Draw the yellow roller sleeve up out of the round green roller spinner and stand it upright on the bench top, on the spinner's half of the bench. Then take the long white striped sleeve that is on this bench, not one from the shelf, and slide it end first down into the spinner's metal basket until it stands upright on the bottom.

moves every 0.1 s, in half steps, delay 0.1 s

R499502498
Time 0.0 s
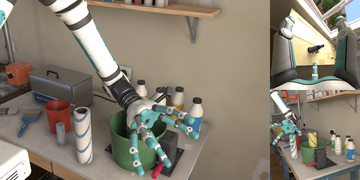C526 R524598370555528421418499442158t500410647i585472647m553573647r447573647l415472647e444498382

Ri502499499l498499499
Ri510497495l490497495
Ri519494490l481494490
Ri518494489l482494489
Ri517495487l483495487
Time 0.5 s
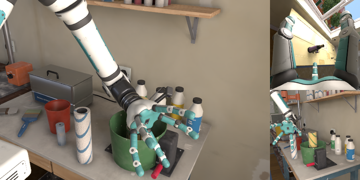C526 R524598370555528422418499442158t500410647i600467640m553573647r447573647l400467640e444498382

hold
Ri509497492l491497492
hold
Ri504498496l496498496
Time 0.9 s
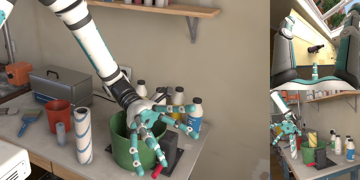C526 R524598370555528421418499442158t500410647i610464632m553573647r447573647l390464632e444498382

R500502503502502499500t500504500m498497500r502497500
R499502506506502498500t500507500m496494500r504494500
R494500512512504496500t500510500m494492500r506492500
R490500520518508494500t500510500m494492500r506492500
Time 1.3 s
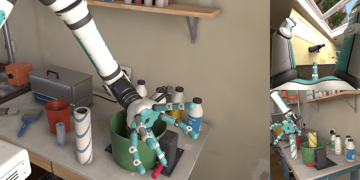C526 R524598371555530422418502443152t500416647i612463630m549568647r451568647l388463630e444498382

R488500527525512494500t500508500m494492500r506492500
R486500531530516493500t500506500m494492500r506492500
R482500533531516492500t500505500m494491500r506491500
R484500535533516490500t500506500m494491500r506491500
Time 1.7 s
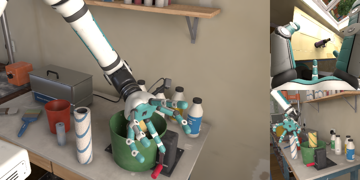C526 R521598377549541423413516453128t500427647i612463629m542558647r458558647l388463629e440496381

R484500535533516490500t500507500m494491500r506491500
R484500535533516490500t500508500m494491500r507491500
R484502535533516490500t500508500m497497500r503497500
R482502533533516490500t500508500m497497500r503497500
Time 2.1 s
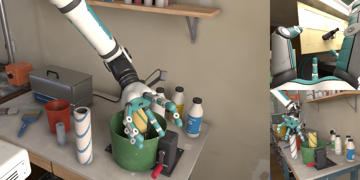C526 R517598385544556430410532469104t500436647i612463629m535547647r466547647l388463629e436493379

R484502535533516490500t500508500
R485500534533516490500t500499499i499501501m497496499r503496499l501501501
R484500532531516492500t500509498i496502504m493490498r507490498l504502504
R482500533531514492500t500502500i501500499m500499500r499500500l499500499
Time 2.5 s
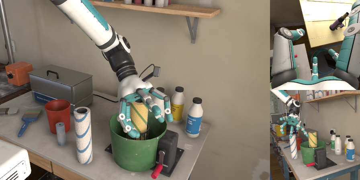C526 R514598393541569440411544490095t500442647i612464630m532544646r469544646l388464630e432491377

R482500533533514490500m502503501r498503501
R482500533533516490500
R482502533533516490500r499502500
R484502535533516490500
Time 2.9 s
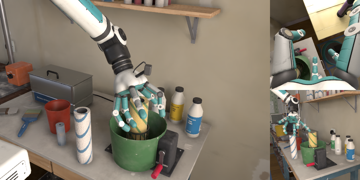C526 R510598401540579453414550511094t500444647i613463629m532544647r468544647l387463629e428489373

R484502532534516492500
R484502532534514492500
R482502533533514490500
R482502533531516492500
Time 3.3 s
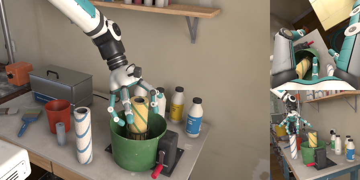C526 R506599409541586469421551533094t500444647i613463629m532545647r468545647l387463629e423487369

R482502533531516492500
R482502533533516490500
R482502533533514490500
R482504533533514490500
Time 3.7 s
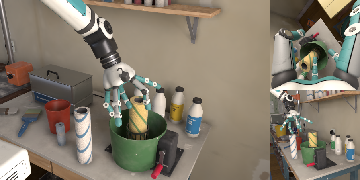C526 R503599417545588485429546554094t500444647i613463629m532545647r468545647l387463629e419486366

R482502533533516490500
R482502533533516490500
R482504533533514490500
R482504533533514490500
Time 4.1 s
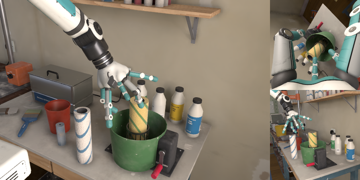C526 R499599425551586500440535572094t500444647i613463629m532545647r468545647l387463629e415485362

R482504533533516490500
R482504533534516492500
R484504535533516490500
R482504533533516490500
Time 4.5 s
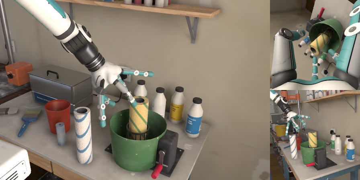C526 R495599433557580515451519585094t500444647i613463629m532545647r468545647l387463629e413484361

R482504533530514493500
R486504528527512492500
R490504520521510494500
R492502513515506496500
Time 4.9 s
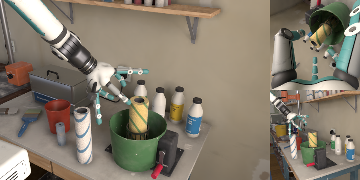C526 R492599440564573525460504592094t500444647i613463629m532545647r468545647l387463629e413484362

hold
hold
R500502500
hold
R503502500
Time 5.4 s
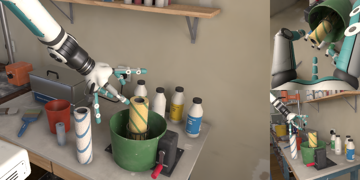C526 R491599441565571527462500593094t500444647i613463629m532545647r468545647l387463629e413484362

R508506504
R518510511501500502500
R534514525500500503500
R547520532498500504500
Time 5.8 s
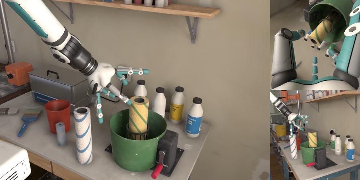C526 R494600443565571527462500593094t500444647i613463629m532545647r468545647l387463629e414485364

R554524539498500507500
R553528538498500507500
R540534530
R526540518501498502500
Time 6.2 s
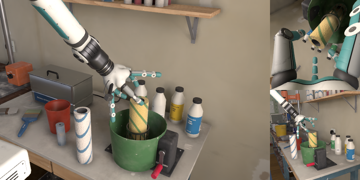C526 R505606452562575525462500593094t500444647i613463629m532545647r468545647l387463629e423488375

R513542508
R506542501500500500500
R500536497
R500526497
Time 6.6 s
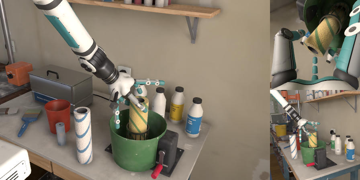C526 R508615453561575525462500592094t500444647i613463629m532545647r468545647l387463629e429492382

hold
R499504498
hold
hold
hold
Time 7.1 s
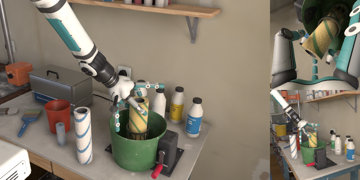C526 R508617453561575526462500592094t500444647i613463629m532545647r468545647l387463629e430493384

hold
R500502497
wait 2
Rm500499500
Rt500504500m498497500r502497500
Rt500505500m497496500r503496500
Rt500505500m497496500r503496500
Rt500505500m497496500r503496500
Rt500505500m497495500r503496500
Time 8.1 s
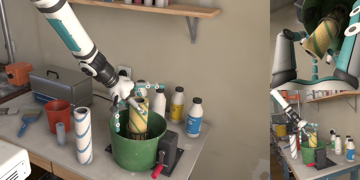C526 R508617453561575526462500592085t500449647i613463629m530541647r470541647l387463629e430493384

Rt500505500m497495500r503496500
Rt500506500m496495500r501499500
Rt500506500m496495500r499500500
Rt500506500m496495500r499501500
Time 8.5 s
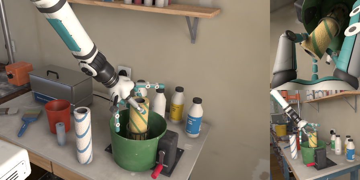C526 R508617453561575526462500592074t500456647i613463629m526536647r473538647l387463629e430493384

Rt500502499m498497499r502498499l501500501
Rt500505498i497501503m497494498r504495499l503501503
Rt500508497i494502505m495492497r506492498l506502505
R500494497t500509497i494502505m495492497l506502505
R499482498t500510497i494502505m494492497l506502505
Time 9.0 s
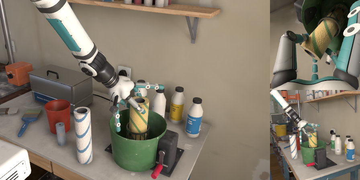C526 R508617453561575526462500592070t500458646i609465632m525534647r474536646l391465632e430493384

R499460498i494502505l506502505
R500434500t500509498i494502505l506502505
R500412497i494502504l506502504
R500400497i494502504m495492498l506502504
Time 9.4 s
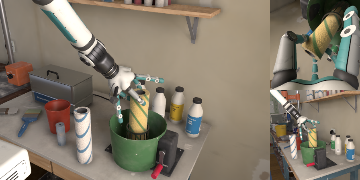C526 R508606453561575526462500592068t500460646i602467638m525534647r475536646l398467638e426490379

R500398500t500507498i493502504l506502504
R500404503i493502504l506502504
R498424511t500508498i494502503m494492497r503495499
R500448527i495502503l502501501
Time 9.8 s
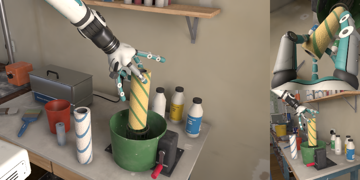C526 R508585453561575526462500592066t500461646i594469643m525532647r475535646l405469643e418486368

R501472534
R500488530
R499496518i498500501r504496499l501500500
hold
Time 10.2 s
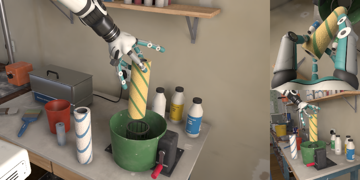C526 R508579460561575525462500592064t500462646i590471645m524532646r476534646l407470643e418486369

Rt500507498i499500500m494492498r504496499l502501501
Rl503501501
hold
R501502504500498500500
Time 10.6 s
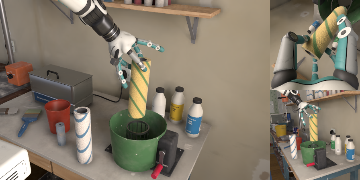C526 R508579460561575525462500592062t500463646i589471645m524531646r477533646l410471645e418486370

R499502516500496500500t500508498m493493498
R498500537502494499500
R497500560502490499500m493493497r504496499
R497502580500488497500
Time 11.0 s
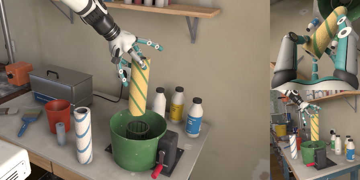C526 R507579466561574528459500591061t500464646i589471645m524531647r477533646l411471645e419487372

R496502595500484497500
R495500604503484498500
R496500605503482498500
R498512597502484496500
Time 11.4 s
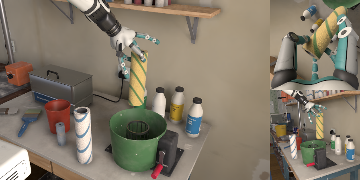C526 R507579488558573535449500586059t500464646i589471645m523530646r477532646l411471645e424491383

R496528588502484496500t500507498m492493497r504496499
R497548570502488499500
R499566548502492499500
R499580526502494499500
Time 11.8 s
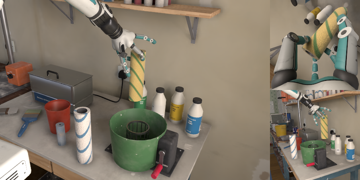C526 R506587506556572541441500580058t500465646i589471645m522530646r477532646l411471645e429499396

R497586510
R500588500
R500590497t501507498m493492497r504496499
R499586496
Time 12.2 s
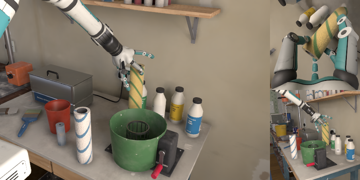C526 R506605509555572542439500579057t500465646i589471645m522530646r478531646l411471645e433505404

R499580496
R499562496
R499542498
R499520498
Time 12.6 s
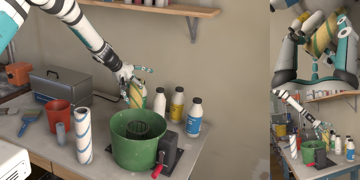C526 R506621508555572542439500579056t500466646i589471645m522529646r478531646l411471645e436512410

hold
hold
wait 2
Rt501507497m493492497r503496499
hold
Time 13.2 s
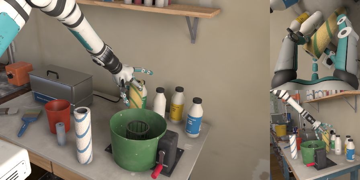C526 R506623509555572542439500579056t500466646i589471645m521529646r478531646l411471645e436513412

hold
R499500496
R499504496
R500508497
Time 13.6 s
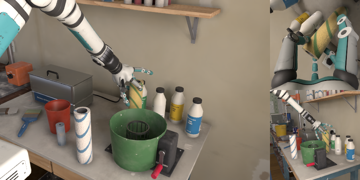C526 R506623508555572542439500579055t500466646i589471645m521528646r478530646l411471645e436513411

R500510497
R500510497
R500510497
R500508497
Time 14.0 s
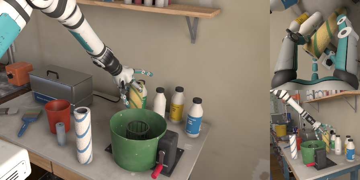C526 R506625508555572542439500579055t500466646i589471645m521528646r478530646l411471645e437514412

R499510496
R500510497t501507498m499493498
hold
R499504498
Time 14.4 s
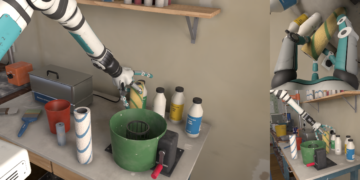C526 R506627508555572542439500579052t500466646i589471645m517527645r480531646l411471645e437515413

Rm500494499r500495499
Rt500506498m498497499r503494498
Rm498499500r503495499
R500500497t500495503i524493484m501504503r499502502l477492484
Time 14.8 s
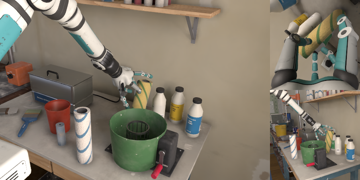C526 R506627508555572542439500579042t500473644i589471645m517521644r481526645l411471645e437515413

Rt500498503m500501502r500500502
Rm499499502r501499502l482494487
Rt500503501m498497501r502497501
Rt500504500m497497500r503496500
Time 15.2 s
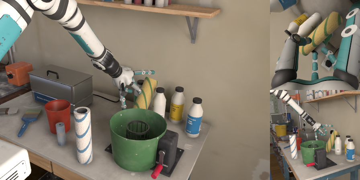C526 R506627508555572542439500579042t500471646i611464631m516523646r481525647l390464631e437515413

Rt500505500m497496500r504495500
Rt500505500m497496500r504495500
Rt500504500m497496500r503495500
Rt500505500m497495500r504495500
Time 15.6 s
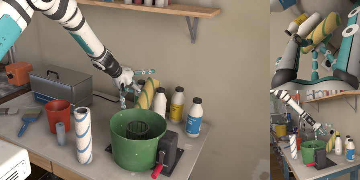C526 R506627508555572542439500579031t500477646i613464629m513518647r485520647l387463629e437515413

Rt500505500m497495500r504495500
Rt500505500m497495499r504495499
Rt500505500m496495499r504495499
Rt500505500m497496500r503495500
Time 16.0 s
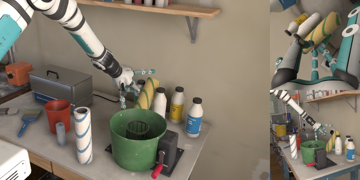C526 R506627508555572542439500579018t500483647i613464629m510513647r490515647l387463629e437515413

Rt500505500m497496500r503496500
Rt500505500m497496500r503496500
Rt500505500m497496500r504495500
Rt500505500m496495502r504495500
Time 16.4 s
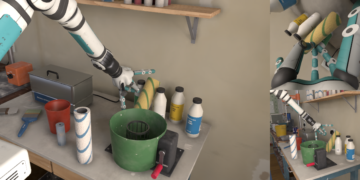C526 R506627508555572542439500579007t500489647i613464629m507509647r493510647l387463629e437515413

R502500499501502502500t500496500m501503499r499502499
R503498500502504503500t500491500m503507498r497506498
R503496500504508505500t500488500m506510500r494511501
R505492504504514509500t500489500m507511500r494510500
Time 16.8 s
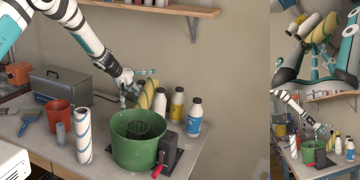C526 R506627509555572542440499580007t500488647i613464629m507508647r492509647l387463629e437516413

R505490506505518514500t500489500m507510500r493509500
R508490507507518512500t500489500m507510499r494509499
R508490507507520512500t500489500m507510500r493509500
R508490507507520512500t500489500m507510500r493510500
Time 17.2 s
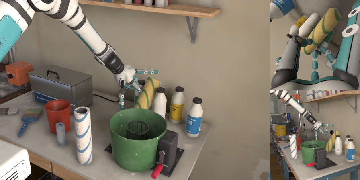C526 R508625510554575539450491586036t500474647i613464629m515520647r485521647l387463629e437516414

R508490507507520512500t500489500m507510500r493510500
R509490506506520515500t500489500m507510500r493510500
R509490506506520515500t500489500m507510500r493509500
R509492508507518512500t500489500m507509500r493509500
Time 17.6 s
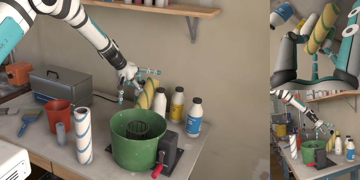C526 R509623512552579534466483592064t500459647i613464629m524532647r477532647l387463629e438518414

R508494507507518512500t500489500m507509500r493509500
R508494507507520512500t500489500m507509500r493510500
R508494507507520512500t500489500m507510500r493510500
R508494507506520515500t500489500m507510500r493510500
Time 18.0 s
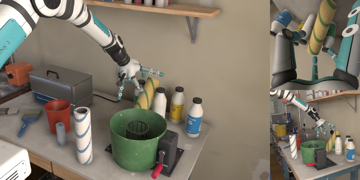C526 R511621514548582531481475595092t500445647i613464629m532543647r468543647l387463629e440520416

R509494506506520515500t500489500m507509500r493509500
R510494507507518512500t500489500m506509500r493509500
R509496506507518512500t500489500m506509500r493509500
R509498506507520512500t500492499m505507499r495507499
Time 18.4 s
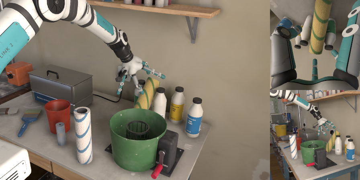C526 R513620515544585528498470595121t500431647i613464629m540555647r460555647l387463629e442523417

R508498507507520512500
R508498507508520514500t500498500
R509498506508520514500
R509498506507518512500
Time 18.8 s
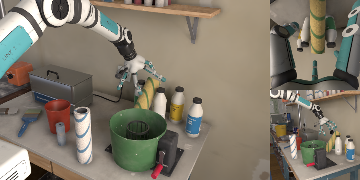C526 R515619517539588526516466593137t500423646i613464629m545562647r455562646l387463629e444526418

R508500507505518514500
R509500506505520514500
R509502506507520512500
R509502506507520512500
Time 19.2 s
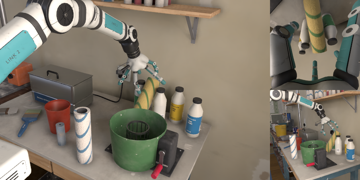C526 R516619519534591525533464587138t500423647i613464629m545562646r455562646l387463629e446531420

R508502507508520514500
R508502507508518514500
R509502506507518512500
R509504506507520512500
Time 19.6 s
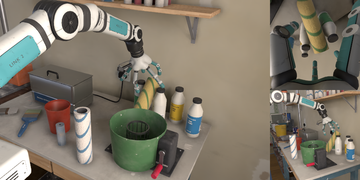C526 R518620521528593525549464579138t500423647i613464629m545562646r455562646l387463629e449536421

R506504505507518512500
R505502504504512509500
R503502500502506506500
hold
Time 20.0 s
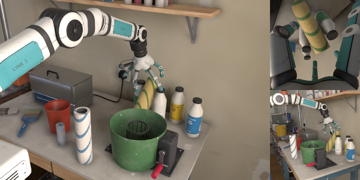C526 R519620522523594525561466571138t500423647i613464629m545562646r455562646l387463629e451541422

hold
hold
R501510502502502499500
R504520505
R506532508
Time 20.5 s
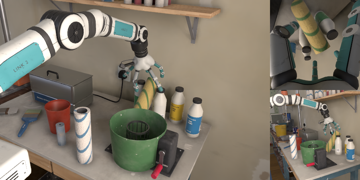C526 R520621523523594526563466570138t500423647i613464629m545562646r455562646l387463629e452542422

R508536511500502500500
R508540511
R508540511
R506534508
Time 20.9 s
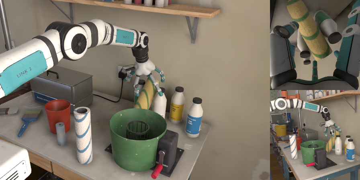C526 R522628525523594525564466569138t500423647i613464629m545562646r455562646l387463629e453552425

R505524506502502499500
R502512503
hold
hold
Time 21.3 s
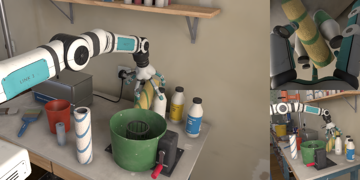C526 R523634527524594526564465568138t500423647i613464629m545562646r455562646l387463629e454559426

Rt500504500m499498500r502498500
Rt500507500m496495500r504495500
Rt500510500m495493500r506493500
Rt500509500m497496500r504495500
Rm497495500r504495500
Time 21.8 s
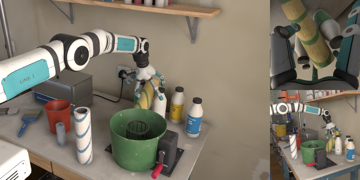C526 R523634527524594526564465568126t500430647i613464629m542557646r458557646l387463629e454559426

Rt500495500m498498500r502497500
Rt500498501i498500502m496495501r504495501l503501503
Rt500503501i495501505m495493501r505493501l506502505
Rt500507500i493502506r505493500l506502505
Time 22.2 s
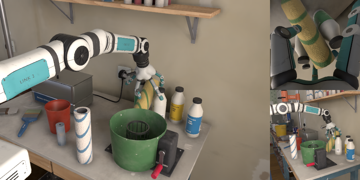C526 R523634527524594526564465568119t500431647i613464630m539554646r461554646l388463629e454559426

Rt500509500i492502507m493492500r507491500l506502505
R499502496t500507499i494502505m493493499l506502505
Rt500497499i508498493m499503499r500503500l494498495
Ri509497492r499505500
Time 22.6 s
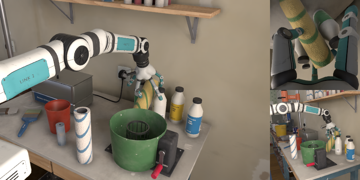C526 R523634527524594526564465568106t500439647i603466637m538549647r463548647l395466636e454559426

Rt500496500m500505500r499505500
Rt500499500r500503500
R499498498500500500500i504499496r501502500
Rm499501500
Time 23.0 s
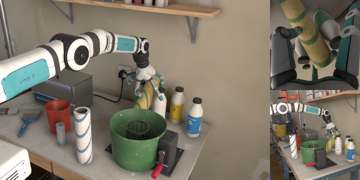C526 R523634527524594526564465568115t500435647i610464632m539553646r461553647l388463630e454559426

hold
Rm499500500r501500500
hold
Rm499499500r501499500
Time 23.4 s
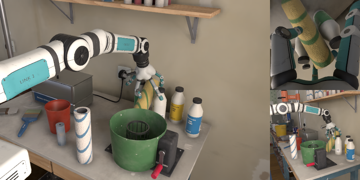C526 R523634527524594525564465569116t500436646i610464631m538554646r461554647l388463630e454559426

R498496497498498501500
R496494495t500502500i502499498m500499500r500499500
R495492494498500501500m499497500r501497500
R494490492497500502500t500506500i499500500m496494500r504495500l504501504
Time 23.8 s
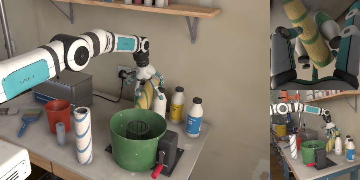C526 R522633527523594525564466569115t500436646i610464631m539554646r461554647l388463630e454560426

R492488489497500502500t500508500i495501504m495493500r505493500l506502505
R489486486497500502500t500505500i494502505m496495500r504496500l506502505
R485484484495500504500t500503500i495502504m496496500r504496500l506502505
R484484482t500500501i497501502m497499500r503499500l506502505
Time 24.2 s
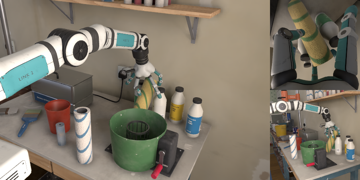C526 R520630524521595522564469570103t500443647i603466638m537548646r463548647l394465635e453555426

R484486482500500500500t500501500i498501501m496498500r504498500l506502505
R482488479t500499500m497499500r503499500l506502504
R479492476503500498500t500501499m496498500r503499500l503501502
R478496474
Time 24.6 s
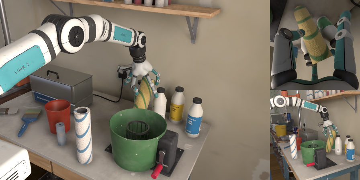C526 R517627521521595522564470570102t500444647i596469643m537548647r463548647l401468640e451545424

R477498472502500499500t500509499m492492499r508492499l503501502
R478500474502500499500t500507500m493493500r507493500
R479500476502500499500t500506500m493494500r507494500
R479502476502500499500i504498497r507495500
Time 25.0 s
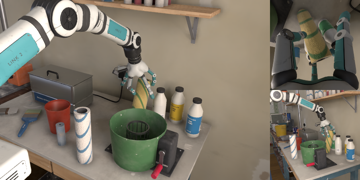C526 R512626516523594524564467570092t500451646i595469643m536544646r464544646l403468642e448533420

R478502474m493496500
R479502476500500500500t500499500m495498500r506498500
R482504479502500499500t500500499m494498500r506497500
R484504482m494498499
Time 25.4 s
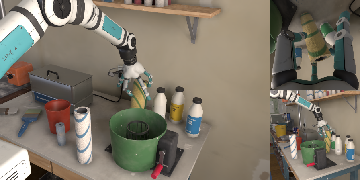C526 R508626511524594525563465569089t500452646i595469643m535542647r465543647l404469642e445525416

R487504482500500500500
R490502487t500506500m491493499r509493499
R494502492t500506500
R496502495500500500500
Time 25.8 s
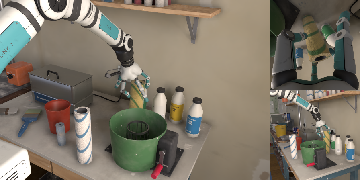C526 R505626508524593526563464569082t500455645i595469643m533539646r466540646l404469642e444521414

Ri504499497
Rm493498499r508497499
Rt500495501i515496489m495500500r506499500l486496490
Ri516495488m495500501
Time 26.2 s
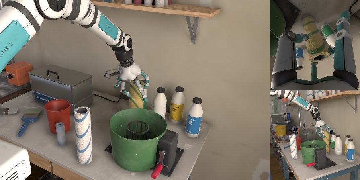C526 R505626508525593526563464569078t500458645i595469643m532537646r467538646l404468642e443520414

Rt500492501m497504501r505502501
R501502502t500491501i505498496m498507501r503506501l493498494
R504502505t500491500i504499496m499509500r502508500l495498496
R506500505i503499497m498508499r503507499
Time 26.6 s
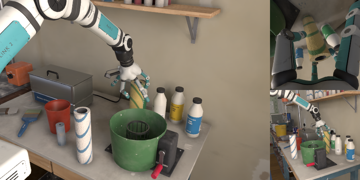C526 R505626508525593526563464569091t500448647i610464632m533542647r467542647l389464631e443521414

R505500504t500498500m498506499r503505499
hold
R502498499
Rm497500500r503500500
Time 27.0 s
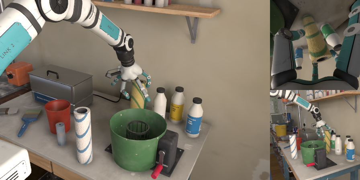C526 R506626509524594526563465569100t500444647i612464630m534549647r467548647l388464630e444522415

Rm497499500r503499500
Rm497498500r503498500
Rm497497500
Rt500495500m500502500r499502500
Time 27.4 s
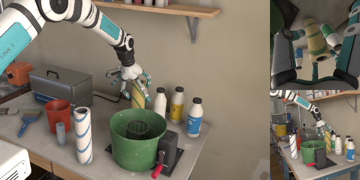C526 R506626509524594526563465569099t500444647i612464630m533548647r467547647l388464630e444522415

R496500495t500492500m503506500r496506500
R495500494t500489500m506510500r493510500
R495500494t500491500m506507500r493508500
R496500495m504503500r496504500
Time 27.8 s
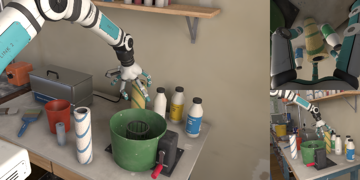C526 R506626508524593526563464569116t500435647i612464630m537555647r462554647l388464630e444521414

R496500495r498500500
hold
hold
hold
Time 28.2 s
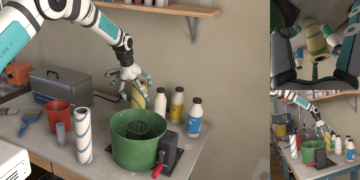C526 R505626508524593526563464569122t500431647i612464630m540556647r459556647l388464630e444521414

hold
hold
hold
hold
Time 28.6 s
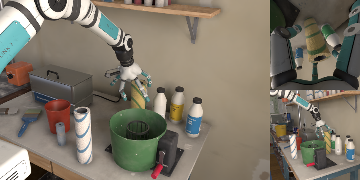C526 R505626508524593526563464569122t500431647i612464630m540556647r459556647l388464630e444521414

hold
hold
hold
hold
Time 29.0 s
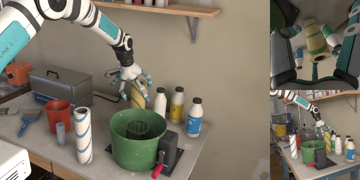C526 R505626508524593526563464569122t500431647i612464630m540556647r459556647l388464630e444521414

hold
hold
hold
hold
R500490500
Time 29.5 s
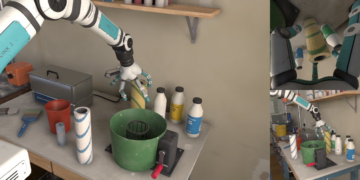C526 R505626508524593526563464569122t500431647i612464630m540556647r459556647l388464630e444521414

R502476499
R503454500
R503440500t500503500m500499500r501499500
R495438494498496497500t500507500m498496500r503496500
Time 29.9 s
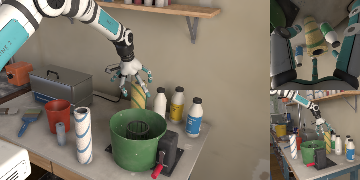C526 R506619509525593526563464569122t500431647i612464630m540556647r459556647l388464630e443519413

R483452480494494495500t500509500m496493500r505494500
R462470463490490490500t500510500m494492500r506492500
R448486447486484485500m494491500r506491500
R434496432484480482500t500504500m494491500r506491500
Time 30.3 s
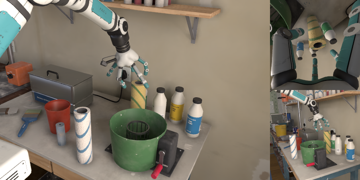C526 R500610503528593523557465574103t500442647i612464630m535549647r465549647l388464630e439512409

R425500424481480482500t500504500m497496500r503496500
R423502420481480482500t500504500m497497500r503497500
R423502420481478482500t500501500m499500500r501500500
R423502420480478480500t500503499i499500501m497496499r503496499l500500499
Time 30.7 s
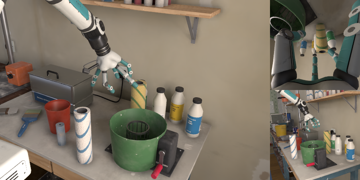C526 R485609487538591516539468586090t500447647i612464629m531543647r469543647l388464630e428500399

R423502420480478480500t500501500i501500500m499499500r501499500l499500499
R423502420480480480500t500503500m499498500r501498500
R424502419481480482500t500501500m501500500r499500500
R424502422481478482500l496499496
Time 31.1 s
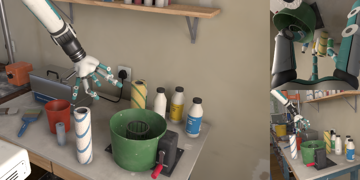C526 R468609470550586511520476595085t500449646i612464630m529541647r471541647l390464632e417492388

R424502422480478480500
R424502422480480480500
R427504422481480482500
R433504428482482483500
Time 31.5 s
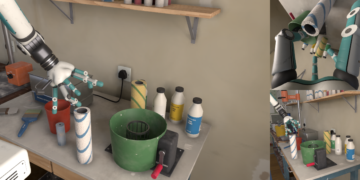C526 R452609453561579509501489599086t500449646i612464630m530541647r470541646l389464631e409488378

R443504440485484486500
R460502457488490491500
R478502474492494496500
R490504487496498498500
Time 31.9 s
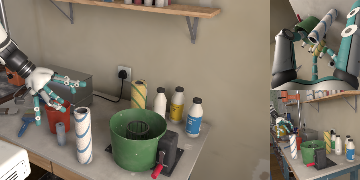C526 R441609442567573508489498599086t500449646i612464630m530541647r470541646l389464631e405486371

hold
hold
hold
hold
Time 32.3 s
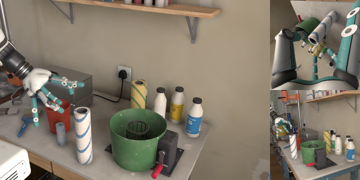C526 R441609441568573508489500599086t500449646i612464630m530541647r470541646l389464631e405486371

hold
R500504500
hold
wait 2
R512504503
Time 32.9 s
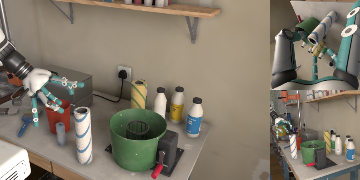C526 R441610441568573508489500599086t500449646i612464630m530541647r470541646l389464631e405486372

R525508506500500503500
R544516512498498504500
R559522516499498506500
R555530514
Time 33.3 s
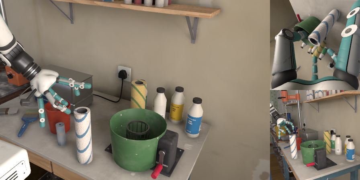C526 R447612443566575507488500599086t500449646i612464630m530541647r470541646l389464631e406486374

R542538509500500503500
R524544505
R510546500501498502500
R503540498
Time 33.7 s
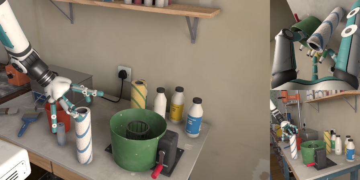C526 R455620445565576507488501599086t500449646i612464630m530541647r470541646l389464631e409489382

R502530496
R500518497
hold
hold
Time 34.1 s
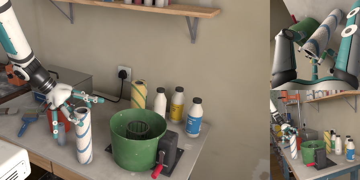C526 R455625445564576508488500599086t500449646i612464630m530541647r470541646l389464631e410491387

hold
Rt500503500m498497500r502497500l498499498
Rt500505500m497496500r503496500
Rm497496500r503496500
Rt500504500m497496500r503496500
Rt500504500m497496500r503496500
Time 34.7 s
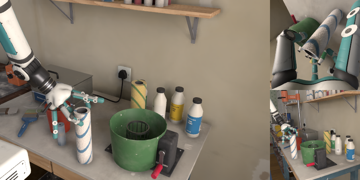C526 R455625445564576508487500599078t500453646i612464630m528538647r472538647l389464631e410491387

Rt500504500m497496500r503496500
Rt500504500m497496500r503496500
Rt500504500m497496500r503496500
Rt500504500m497496500r503496500
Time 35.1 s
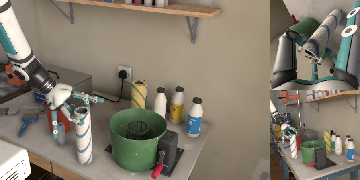C526 R455625445564576508488500599067t500458646i612464630m524533647r475533647l389464631e410491387

Rt500504500m497496500r503496500
Rt500504500m497496500r503496500
Rt500501499m499499499r501499499
Rt500505498i499500500m497497498r503497498l501500500
Rt500508497i496501504m496494497r504494497l504501503
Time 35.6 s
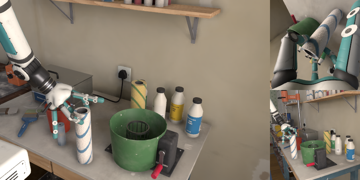C526 R455625445564576508487500599059t500462647i612464630m522530647r478530647l389464631e410491387

R499496498i493502506m495494498r504494498l506502505
R499484498t500508498i494502505l505502504
R502462499i494502505l503501502
R502438499r504495498l502501501
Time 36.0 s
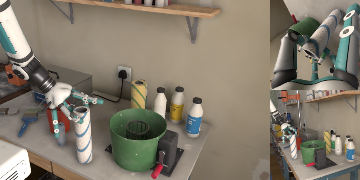C526 R455624445564576508488500599055t500463646i605466636m521528646r479528646l398467638e410490386

R502418499t500507498i497501502m495494498r504494498
R500406500
R502402499
R502402499t500507498i497501502r505495499l496499497
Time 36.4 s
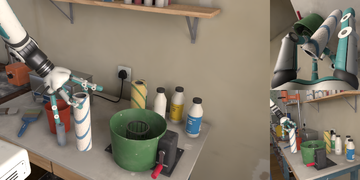C526 R455607445564576508487500599053t500465646i600467640m520528646r479527646l404469643e408485370

R514404502
R531412504499496498500
R555430506499492498500t500507498i498501501m495494498r505494498
R577452510500490497500
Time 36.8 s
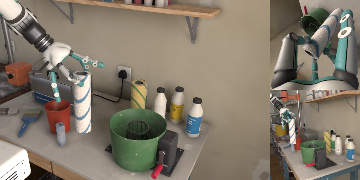C526 R458586445564576509486500599051t500466646i598468641m520527646r480527646l405469643e407484355

R594472512502486499500i498500501m495494498
R604490515502484499500i497501501
R611500514500484497500
R612502516500484497500t500507498i497501501m494495498r505495498
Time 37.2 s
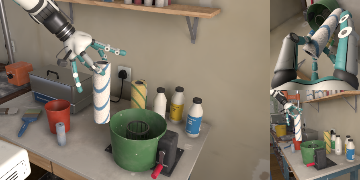C526 R477579448563576515476500597049t500467646i595469642m520526646r481526646l405469643e407484354

R605504514500484497500i496501502
R595508514500486497500
R577518510502488499500
R555534506502492499500
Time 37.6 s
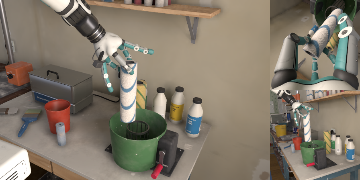C526 R499579452562575522466500594048t500468646i591470644m519525646r481526646l405469643e413484362

R531540504502496499500t500507498i499500500m495495498r505494498
R511536502
R502522499
R499510498500498500500
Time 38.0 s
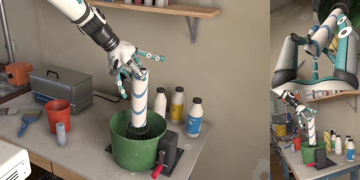C526 R508586453561575525462500592046t500468646i589471645m518525646r482525646l405469643e418486367

hold
hold
R500510500t500507497m495495497r505494497
R502520499503500500500
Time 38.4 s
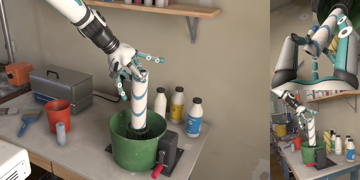C526 R507587453561575526461500592045t500469646i589471645m518524646r482525646l405469643e418486368

R502534499504500502500
R502542499
R502552499
R500558497
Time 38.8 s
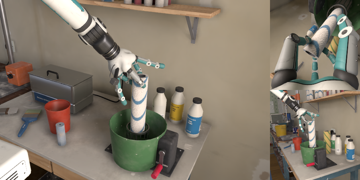C526 R508593453560575527461498592044t500469645i589471645m518524646r482524646l405469643e421487371

R499560498502500499500
R499560498
R499560498
R499556498
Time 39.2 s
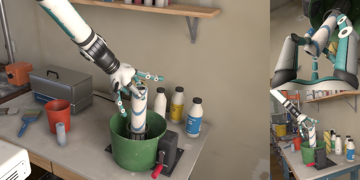C526 R508606453561575527461498592044t500470645i589471645m518524645r482524646l405469643e425489377

R499542498
R499526498
R502512499
hold
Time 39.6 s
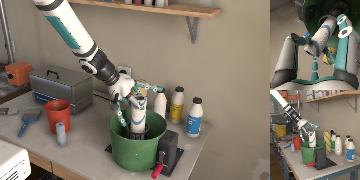C526 R508615453561575527461498592044t500470645i589471645m517524645r482524646l405469643e429492382

hold
R499500498
hold
Rt500506498m496496499r503494498
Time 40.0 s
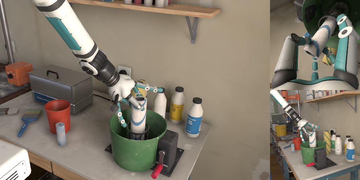C526 R508615453561575527461498592044t500470645i589471645m517524645r483524646l405469643e430492383

R499504498
R499508498
R499512496500500503500
R499512496
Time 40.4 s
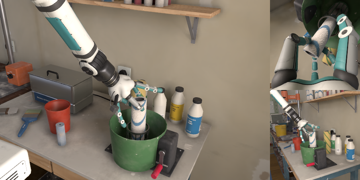C526 R508616453560575527461498592043t500470645i589471645m517523646r482523646l405469643e430492383

R499508498
hold
R499504498
hold
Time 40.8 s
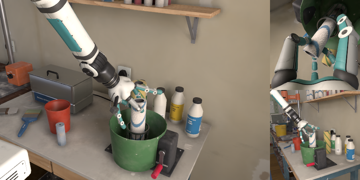C526 R508617453560575527461497592043t500470645i589471645m516523646r481523646l405469643e430493383

Rt500507498m497496498r505495498
Rt500503499m499498499r503498499l498499499
Rt500499500m500500501r500499500l499500500
Rm500501500r499500500
Rt500499500m501501500r499501500
hold
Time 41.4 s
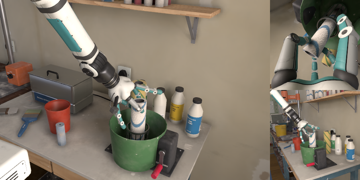C526 R508617453560575527461497592045t500468646i589471645m517524646r481523646l405470643e430493383

Rt500499500i502500499m502502500r500502500l498499499
Rt500495500i506498497m505506500r497505500l495498496
Rt500490500i512496493m508510500r495509500l490496493
Rt500488500i513496492m507509500r495509500l486495490
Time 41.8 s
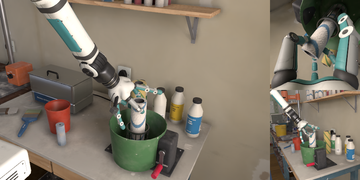C526 R507618453560576527461497592055t500464646i593470643m520528646r478528646l403469642e430493384

Rt500494500i512496492m504505500r497506500l488496490
Rt500499500i509497493l492497493
Ri507498494l493498494
R502498499t500496500i506498496m503504500r497504500
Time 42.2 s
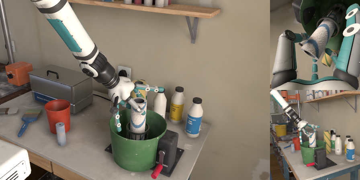C526 R507618453560576527461497592071t500456646i607465634m525535646r474535646l392465633e430493384

R502490499t500492500i505498496m505507500r495507500l497499497
R499476498t500490500i503499498m507509500r494509500
R498458497t500490500m507509500r493509500
R490454493t500489500m507509500r493509500
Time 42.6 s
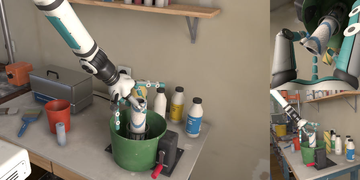C526 R508614453560576527461497592089t500447646i613463629m531542646r469542646l387464629e429492382

R476458488500500497500t500489500m507509500r493509500
R458464481501500494500t500490500m506509500r494509500
R441468472500500493500
R436472468500500493500
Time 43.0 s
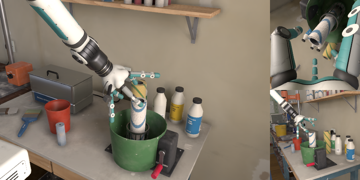C526 R501604450562574528461498592116t500434646i613463629m538553647r461553647l387463629e422488374

R441478472501500494500
R454484479499500496500
R470492487
R484496492
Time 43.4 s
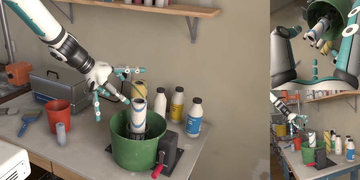C526 R489599445565571528461500592119t500432646i613463629m540555647r460555647l387463629e413485364

R495500496500500500500
hold
hold
hold
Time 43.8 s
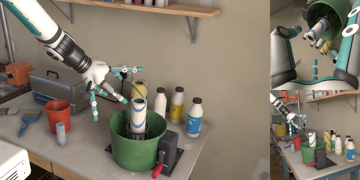C526 R488599444565571527461500592119t500432646i613463629m540555647r460555647l387463629e412484362

hold
hold
hold
hold
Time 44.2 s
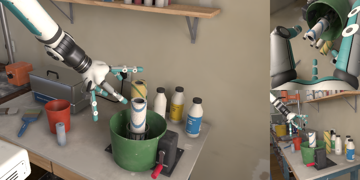C526 R488599444565571527461500592119t500432646i613463629m540555647r460555647l387463629e412484362

hold
hold
hold
hold
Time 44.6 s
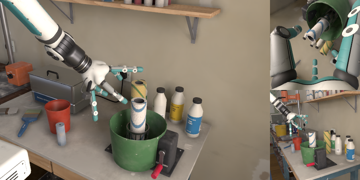C526 R488599444565571527461500592119t500432646i613463629m540555647r460555647l387463629e412484363

done
